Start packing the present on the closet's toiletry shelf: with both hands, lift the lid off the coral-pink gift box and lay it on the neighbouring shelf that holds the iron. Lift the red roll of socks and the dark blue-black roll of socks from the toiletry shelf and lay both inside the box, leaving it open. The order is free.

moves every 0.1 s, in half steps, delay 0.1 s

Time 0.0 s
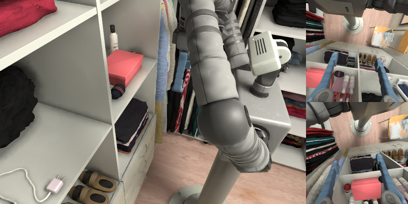C541 R554609469500600500468500405124e594580533 L529597395500600500468500405124e538569321

hold
R496502501501504502500 L497502505500496500500
R491502505499512504500 L491506513502488501500
R479506513498526507500 L481514528506472505500
R464510521495544512500 L469522544509454508500
R450516527494560516500 L459530560513436509500
R441518532492572521497 L450534571515424508497
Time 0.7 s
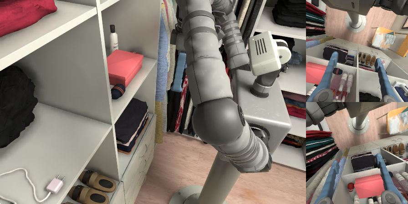C541 R551609471496600499456497410124e594581535 L526599399498600502481502402124e535571323

R435518534488578524500 L446536578519418507500
R434518536485580525500 L443536582520414505500
R434518536482582524500 L443536582522414504500
R434518536478580523500 L442534580523414501500
R434520536475580522500 L442532578523414501500
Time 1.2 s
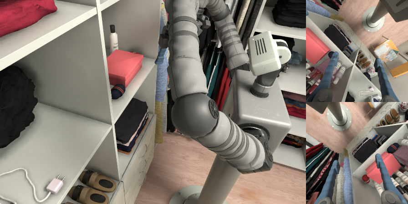C541 R538613478479598497416480449121e594589540 L515606416489599511540514409121e525576332

R432520537471578523497 L442530578525414499497
R432520537469578524500 L442530580527416498500
R432518537465576523496 L440530578529416498500
R432518537463574521500 L438530579528416496500
R432518537459574523500 L438530579530418495500
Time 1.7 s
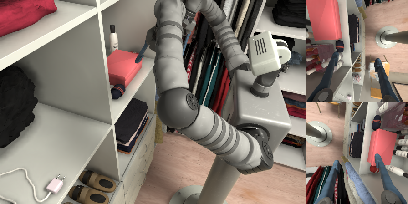C541 R523618486460592495408461509117e593599547 L502613433480596518585526454119e518581343

R432520537456572521500 L438530579531418493500e468540555
R432520537454570522500 L437528577533418492500e468542555
R430518537452568520500 L435528576533418490500
R430518539447566520496 L433528578535420490497
R430518539443564519500 L433528576536420489500
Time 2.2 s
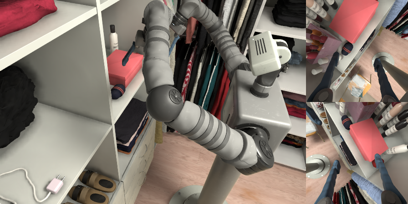C541 R508622494443582492436462566117e594611552 L489620450472593525595523518118e512589356

R430518539441562519495 L431530577538422489500
R430518537441560518500 L429530577540422488500
R430518537439556518500 L426530576542424486500
R434518536438552516500 L428526573542428486500
R439518535440546516500 L432524566540436486500
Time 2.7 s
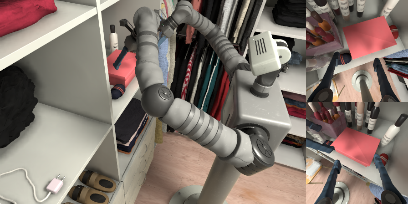C541 R493625502429570489478493597112e594623555 L474626466465588531569502572115e508599369

R452514527451536512500 L445520554533448490500
R466510518465526510500 L461514537523464493500
R480504510481514506500 L477508521513480496500
R491500505490506503500
hold
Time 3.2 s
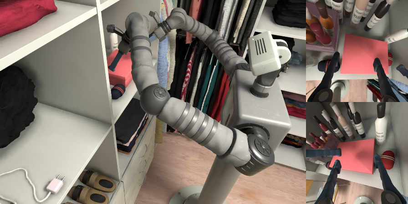C541 R483628508420559487502525597112e595631557 L462630477460584536538479590115e507606378

hold
L500500500501500502500
hold
hold
hold
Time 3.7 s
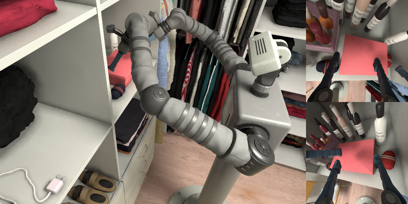C541 R482628508420559486503527596112e595631557 L462630478459583537537478590115e507606378

R494504502 L494504502
R485510505 L487510504
R471524508499500498500 L471522508499500498500
R462534511497500497500 L460534512
R464546511 L462546513499498498500
R471550507 L472550510
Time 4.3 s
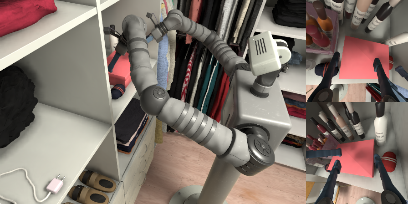C541 R479631509421559486503527596112e593632556 L458633479460584537537478590115e507608380

R484544503 L485544506e489534505
R494532500500500500500 L493532504
R497518497 L499518504
R498508492 L505508509
R496502487 L506502513
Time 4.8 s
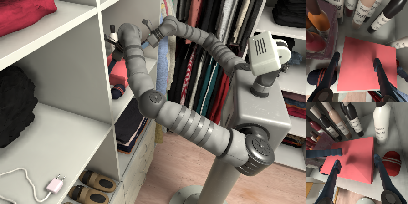C541 R475640510421560485503528596112e592636556 L454642480459584536536478591115e505614382

R496500487 L506500515
R497494490 L503494510
R498488492 L504488507500502500497
R498474492 L504476505
R498464492 L506466505
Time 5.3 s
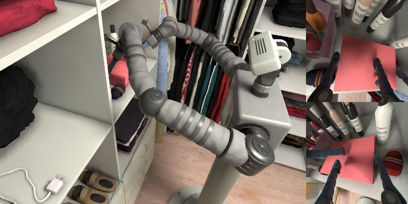C541 R474639508421560486504528596112e591636556 L455641482459584536536479591116e506614384

R498458492 L506458505502500499500
R498460494 L506460505
R498472492e495482497 L506472507
L506484507
hold
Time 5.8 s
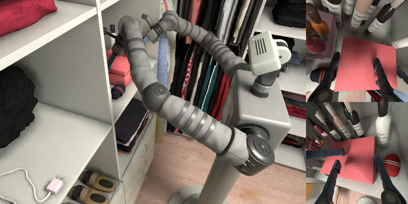C541 R474632508421560486504527596113e589632555 L455634482459584536536479591113e508609385

hold
hold
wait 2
R508496491498496501500 L514498506501500498500
R518494491 L526494503
R537488485498494499500 L547490497
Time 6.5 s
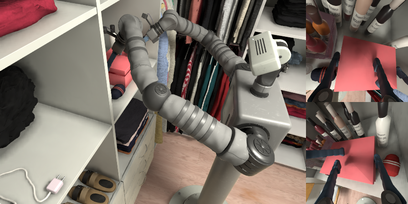C541 R475632508421560486504527596113e589631555 L455633482459584536536479591113e509609385

R555484475 L567484488501498498500
R575480459497492497500 L587482470501496496500
R589480442 L601480454500496494500
R591484421497492497500 L603484432500496494500
R586486404498492499500 L598488415501496496500
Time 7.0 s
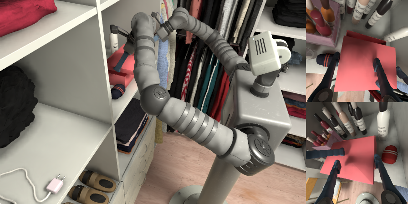C541 R489628502423561484503528596113e596630557 L470630475460585534533479592113e507605377

R574494389498490499500 L587492399499496496500e486492404
R564496379 L576496390499496496500
R551500370498492499500 L562500384
R544504366498492499500 L552502378501498498500
R534506361 L544504374501498498500
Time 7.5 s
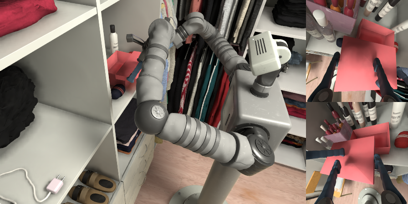C541 R504627480424562482500528596113e594625556 L486629452459585533530479593114e504603356

R528508360 L537506372
R520510356498494501500e398444436 L529508371
R514510356 L520510369
R507510354 L511510367
R501510354 L505510367
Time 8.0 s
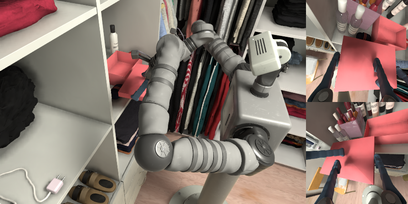C541 R509629451424563481499528596113e574614544 L492631424459585533529479593114e506607329

R492510354 L496512368
R484510355499498502500 L489512370
R478508354499500502500 L481510370500502500500
R472508356 L475508372500504500500
R468504357497500503500 L471504373502506499500
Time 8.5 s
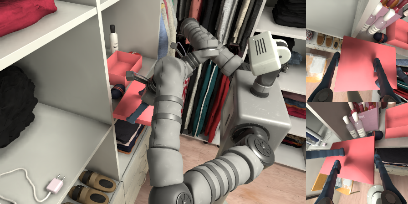C541 R507631422424563482500528596113e553602520 L490633395459585533530479593114e515615302

R464502358497500503500 L465504375
R460500357497502503500 L461502374502506499500
R458498358497502503500 L459500375500506500500
R451496362497502505500 L452496379500506500500
R444494366497502505500e486488367 L445496385500506500500
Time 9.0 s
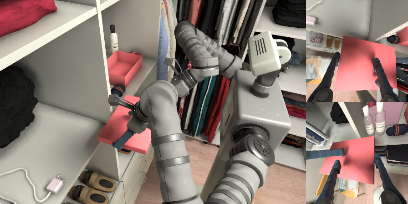C541 R500632393424563485503528596113e542595489 L481633367460585535534479592114e532624281

R430494377497504505500e494488374 L430498396502508499500
R417496389497506505500e503488384 L417500408502510501500
R402500414498506507500e505498403 L399502434503510503500
R391502440498506507500 L388504460503510503500
R383504470498506509500 L380506489501510504500
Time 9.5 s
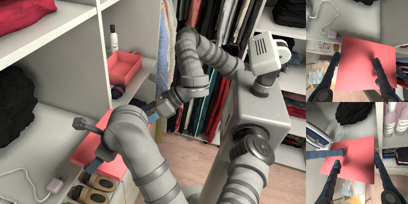C541 R484631371422562490509527596113e541592463 L463633346462584538540478589114e538628276

R379508492498506507500 L376508511501510504500
R378510509500506506500 L375512529501510504500
R378512519500506506500 L376514539503508503500
R381516527500506506500 L379516548503508503500
R383520534500506506500 L382520553503508503500
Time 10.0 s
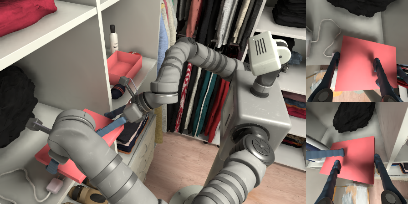C541 R459633372420560496515526595113e538598453 L436635348463583541547479586113e525625287

R388526537499504504500 L387528556502508501500
R394534537499504504500 L393536554501508502500
R413548530496504501500 L414548546500506500500
R435558519 L435558536499504498500
R461564507496500499500 L465566523499502496500
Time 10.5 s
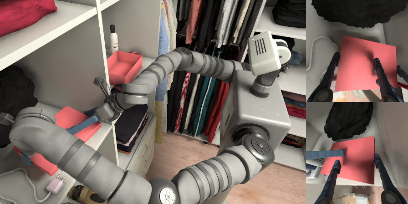C541 R437641380420559501520526594113e535609450 L413643357465583543552479583113e510623307

R479564500 L486566515
R493554496498498499500 L498554509
R498538492 L502536506
L504518507
R498508494
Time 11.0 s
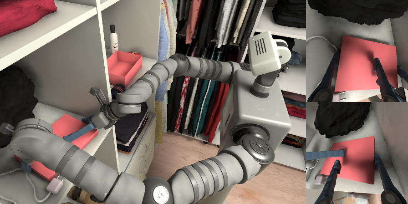C541 R433652381420561501521527594113e532616450 L410654358466584542552479583113e507628310

hold
hold
L503498510501500498500
hold
hold
R502500499 L501500504
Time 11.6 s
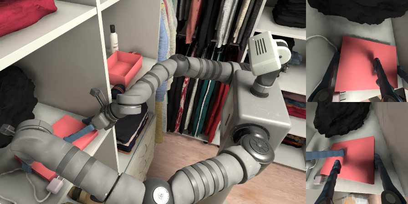C541 R433653381420561501521527594113e532617450 L410655358466584542552479583113e507629310

R503500503 L499500498
R504500507 L496500495
R505498509 L495498491
R508492506 L499490488
R515484500500500500497 L502478487
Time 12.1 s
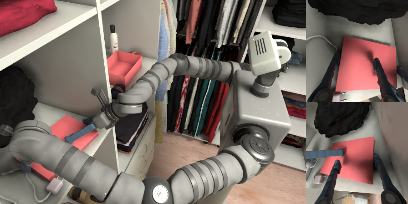C541 R434653382420560500520528594112e532616452 L409655358467584543552478583113e507628310

R531470491501498498500 L505456476
R549460481503498495493 L507442460500498500500
R577454471501498489500 L517438443498498501500
R599454467499500482489 L533446430498496501500
R615456481489506476500 L565458424
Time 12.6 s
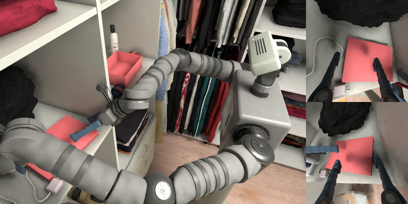C541 R442647380421562499520526594104e533610453 L411646352467584543552478583113e508623310

R621458506481514472500 L596466428
R616456539471526473500 L619472436500502500500
R608452564462534471495 L627478444
R596450586459540473500 L618484455502504499500
R588452599457546473500e511480609 L600488464
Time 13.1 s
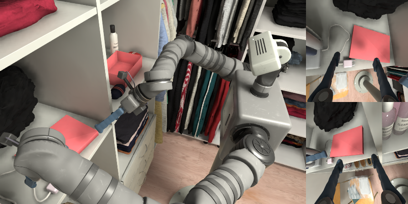C541 R466637382433574497536536586096e537599462 L430638337465584541551480584113e523624289

R576454611459550473500e513488609 L572494477
R564458619460554470496 L547498484
R546462626462556470500 L525500493501502496500
R529470633462558471497
R507480636466562470500
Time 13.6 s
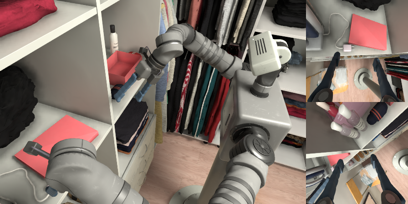C541 R482627405447585493570548553092e540596486 L445637331466584543552479583113e534627279

R486492637470562469496
R464506634476562468500
R447520626480560468496
R435536613486558467500
R432550595490554465497
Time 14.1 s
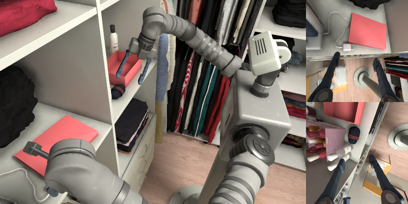C541 R479625434464593494593536506081e544598502 L446637331467584543552478583113e533627279

R441562569492544467500
R455566547493534471500 L502500499
R472556525496524478500 L502500499
R483540511498514486500
R493522504
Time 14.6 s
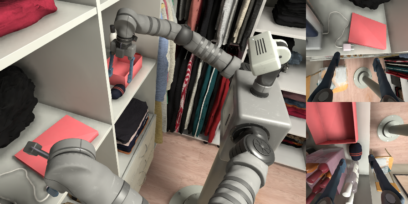C541 R467638449486599495596512474078e540603497 L446637331467584543552478583113e533627279

hold
hold
hold
R498510501501502498500
R497522503501504496497
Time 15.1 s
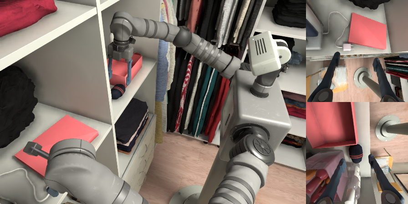C541 R467640450489599495595509471078e539604496 L446637331467584543552478583113e533627279

R493546504500508492500
R493566504499508490500
R495574504499508490500
R496570499498504492500
R498554499499502496460
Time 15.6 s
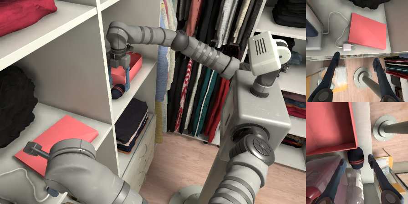C541 R465652450495600496594503467075e537609495 L446637331467584543552478583113e533627279

R498538499499502498460
R498520501500500500460
R500510500500500500490
R500506500500500500490
R500504500500500500490
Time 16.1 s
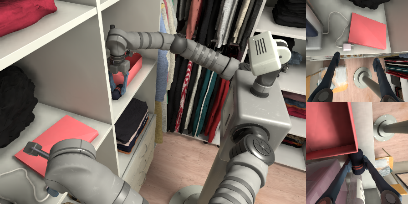C541 R465658450496600495594502466026e536614497 L446637331467584543552478583113e533627279

R500504500500500500490
R500502500500500500490
R502502499499500498490
R502500499
R502496499500500500492
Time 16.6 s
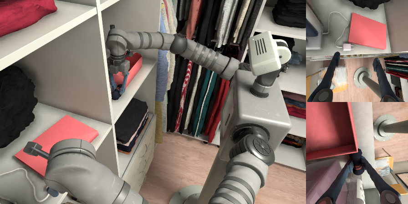C541 R465658450496600495594502466018e536614497 L446637331467584543552478583113e533627279

R500486500
R502470499502498499500
R502450499502496499500
R502430499504492499500
R502418501506486498500
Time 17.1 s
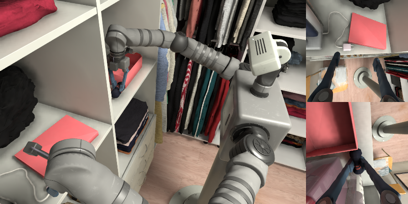C541 R465652450497600496594502467015e536611495 L446637331467584543552478583113e533627279

R504422507508484498500
R506432513507484496500
R505452517505488496500
R503470518
R501486512
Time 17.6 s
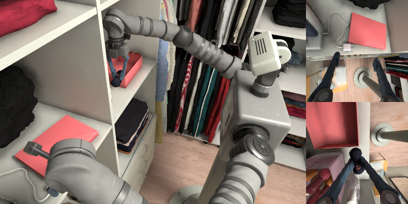C541 R466638452499600500597501477015e538600486 L446637331467584543552478583113e533627279

hold
hold
hold
R502494508500498500500
R504486520
R506476542498502499500
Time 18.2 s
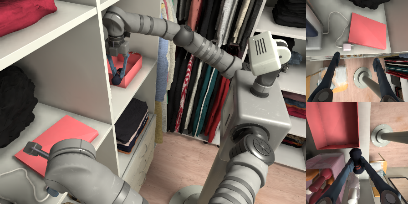C541 R466637454499600500598501478015e539598486 L446637331467584543552478583113e533627279

R507470565497506497500
R504474591495510497500
R498488607493514498500
R486516608494514502500
R474546595495514504500
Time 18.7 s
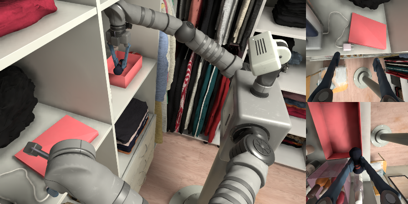C541 R467632468501600497597499474015e542596492 L446637331467584543552478583113e533627279

R467580570499510504500e492560557
R466602548499508504500
R473606529501506504500
R482594516
R491568505
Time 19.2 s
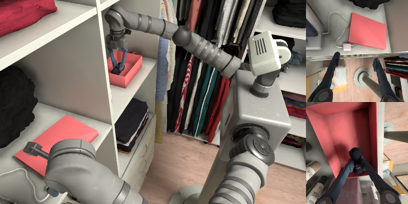C541 R461648483498600495594500466015e540607503 L446637331467584543552478583113e533627279

R497546503499500502540
R500524500499500502540
R501512502501500502540
R500506500500500500535
hold
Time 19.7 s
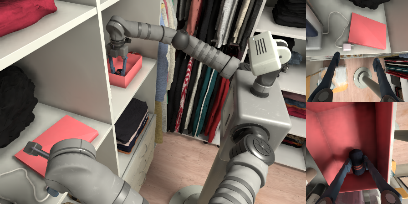C541 R460658484496600495594502466048e541614508 L446637331467584543552478583113e533627279

hold
hold
hold
R500488500
R499476502500498500500
R497450509502494501500
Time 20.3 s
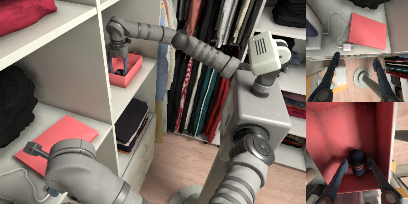C541 R460658484497600495594502466062e540614508 L446637331467584543552478583113e533627279

R494430521505488503500
R492408544510474507500
R491400569517460509500
R500406592524446512500
R510422605529436514500
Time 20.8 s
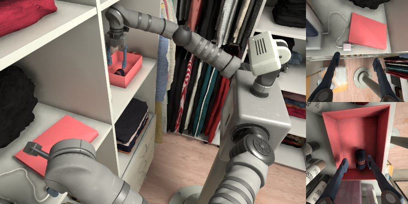C541 R459643491494600499598506479062e541604502 L446637331467584543552478583113e533627279

R529444612533432513500
R546460614535430513500
R561476607537432512500
R569488601536432510500
R573504593536432508500
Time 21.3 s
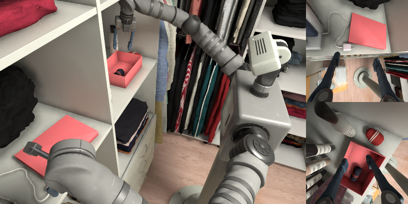C541 R465630514480597517594514530062e555596518 L446637331467584543552478583113e533627279

R572518581535432506500
R563536565533434505500
R552548549528438504500
R534546530520452503500
R519538515513468500500
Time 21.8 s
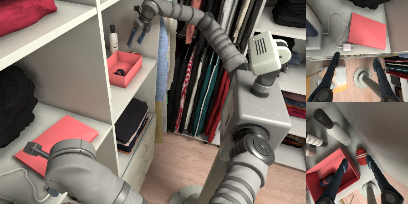C541 R479634531463589527566506575062e578601541 L446637331467584543552478583113e533627279

R508522506506484500500
hold
hold
hold
hold
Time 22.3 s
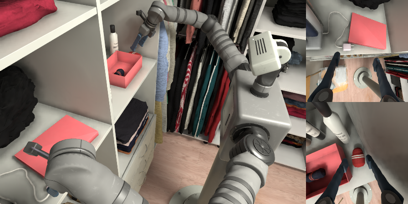C541 R482639533458587526555501584062e584606546 L446637331467584543552478583113e533627279

R501510502500496500500
R501524504502490499500
R500548506504486499500
R496566507504484501500
R492574509502486501500
R488570510502488501460
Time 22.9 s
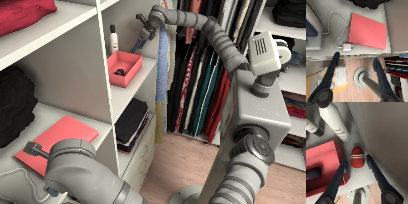C541 R482646534457587525549500587062e585610548 L446637331467584543552478583113e533627279

R488554508500492500460
R489538505500496500460
R495520504
R499508502501500502490
R500504500500500500490
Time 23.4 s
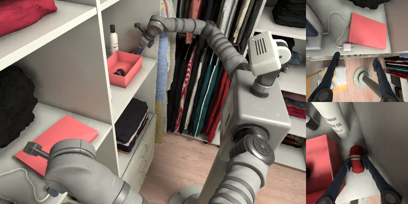C541 R480657535455586523544499590026e586616551 L446637331467584543552478583113e533627279

R500504500500500500490
hold
hold
hold
R500500500499500498495
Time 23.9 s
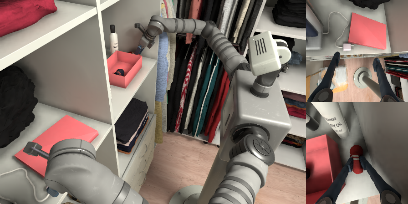C541 R480657535454586523544500590016e586616551 L446637331467584543552478583113e533627279

R502496499
R504488499
R507470494502502499500
R505450490
R503430482506502498500
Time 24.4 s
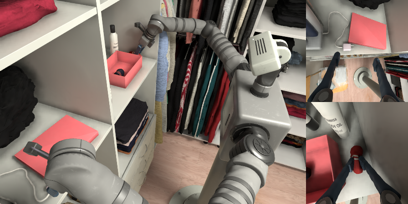C541 R480655535455586523544499590015e586615550 L446637331467584543552478583113e533627279

R502424479505502496500
R496426474507502496500
R495434474507502496500
R492452479
R494470485506500498500
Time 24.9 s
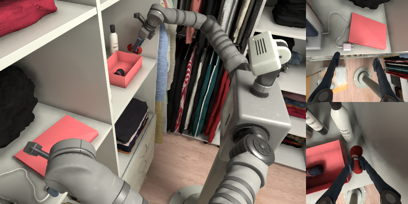C541 R480640531457586527545495589015e582606545 L446637331467584543552478583113e533627279

R495484491
R499494496
hold
hold
R497492497
R494484487502500499500
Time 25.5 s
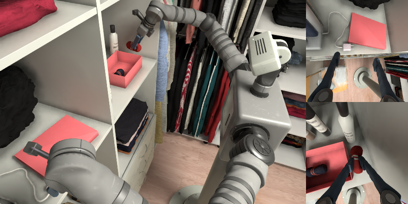C541 R479636529458586529545492589014e580603543 L446637331467584543552478583113e533627279

R486470473504500499500
R477464457505500496500
R468470443501498498500
R465492429498496501500
R463528425491492505500
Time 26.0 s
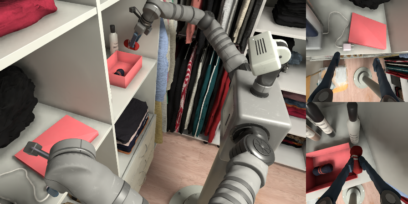C541 R476630522459586530545490589014e575598537 L446637331467584543552478583113e533627279

R464560427487490506500
R470588442487490506500
R480602460489492505500
R489600478
R495586491
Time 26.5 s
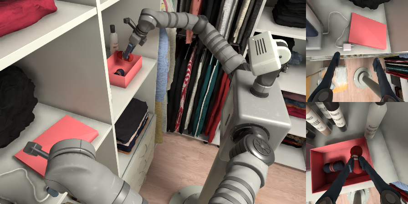C541 R469643508455586522540497592014e568605536 L446637331467584543552478583113e533627279

R499562496
R500540500498500501540
R500522500498500501540
R500510500499500498540
R500506500499500498536
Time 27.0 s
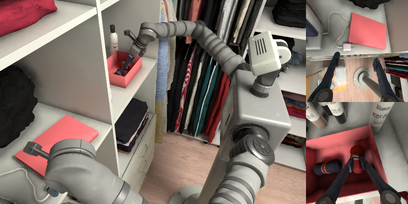C541 R468656507453586520539500592026e568612540 L446637331467584543552478583113e533627279

hold
hold
hold
hold
hold
hold
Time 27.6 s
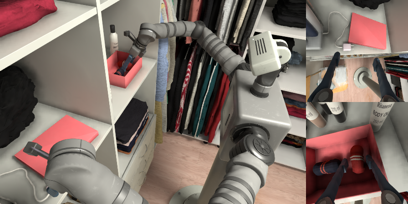C541 R468657507454587520539500592062e568613539 L446637331467584543552478583113e533627279

R500490500
R500476500
R502454499
R505432496
R516408491
R527392486
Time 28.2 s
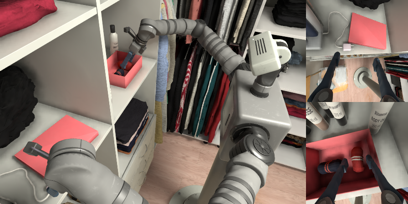C541 R469650507454587520539500592062e568609538 L446637331467584543552478583113e533627279

R548392480
R567406472
R584438467
R594470466
R592500471
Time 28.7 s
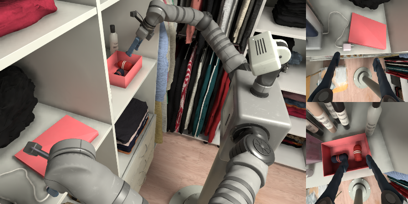C541 R480629502454586520539500592062e574598537 L446637331467584543552478583113e533627279

R582518476
R561522482
R540520488
R521512494
hold
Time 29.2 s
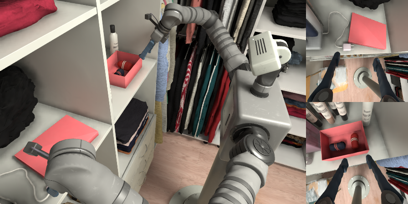C541 R496631497453586520539500592062e582598542 L446637331467584543552478583113e533627279

hold
hold
hold
hold
hold
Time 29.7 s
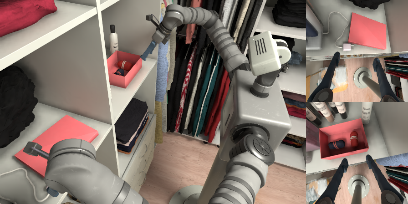C541 R497632497454587520539500592062e582599542 L446637331467584543552478583113e533627279

hold
hold
hold
hold
hold
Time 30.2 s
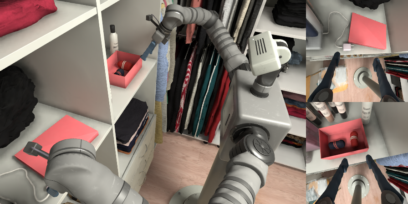C541 R497632497454587520539500592062e582599542 L446637331467584543552478583113e533627279

done
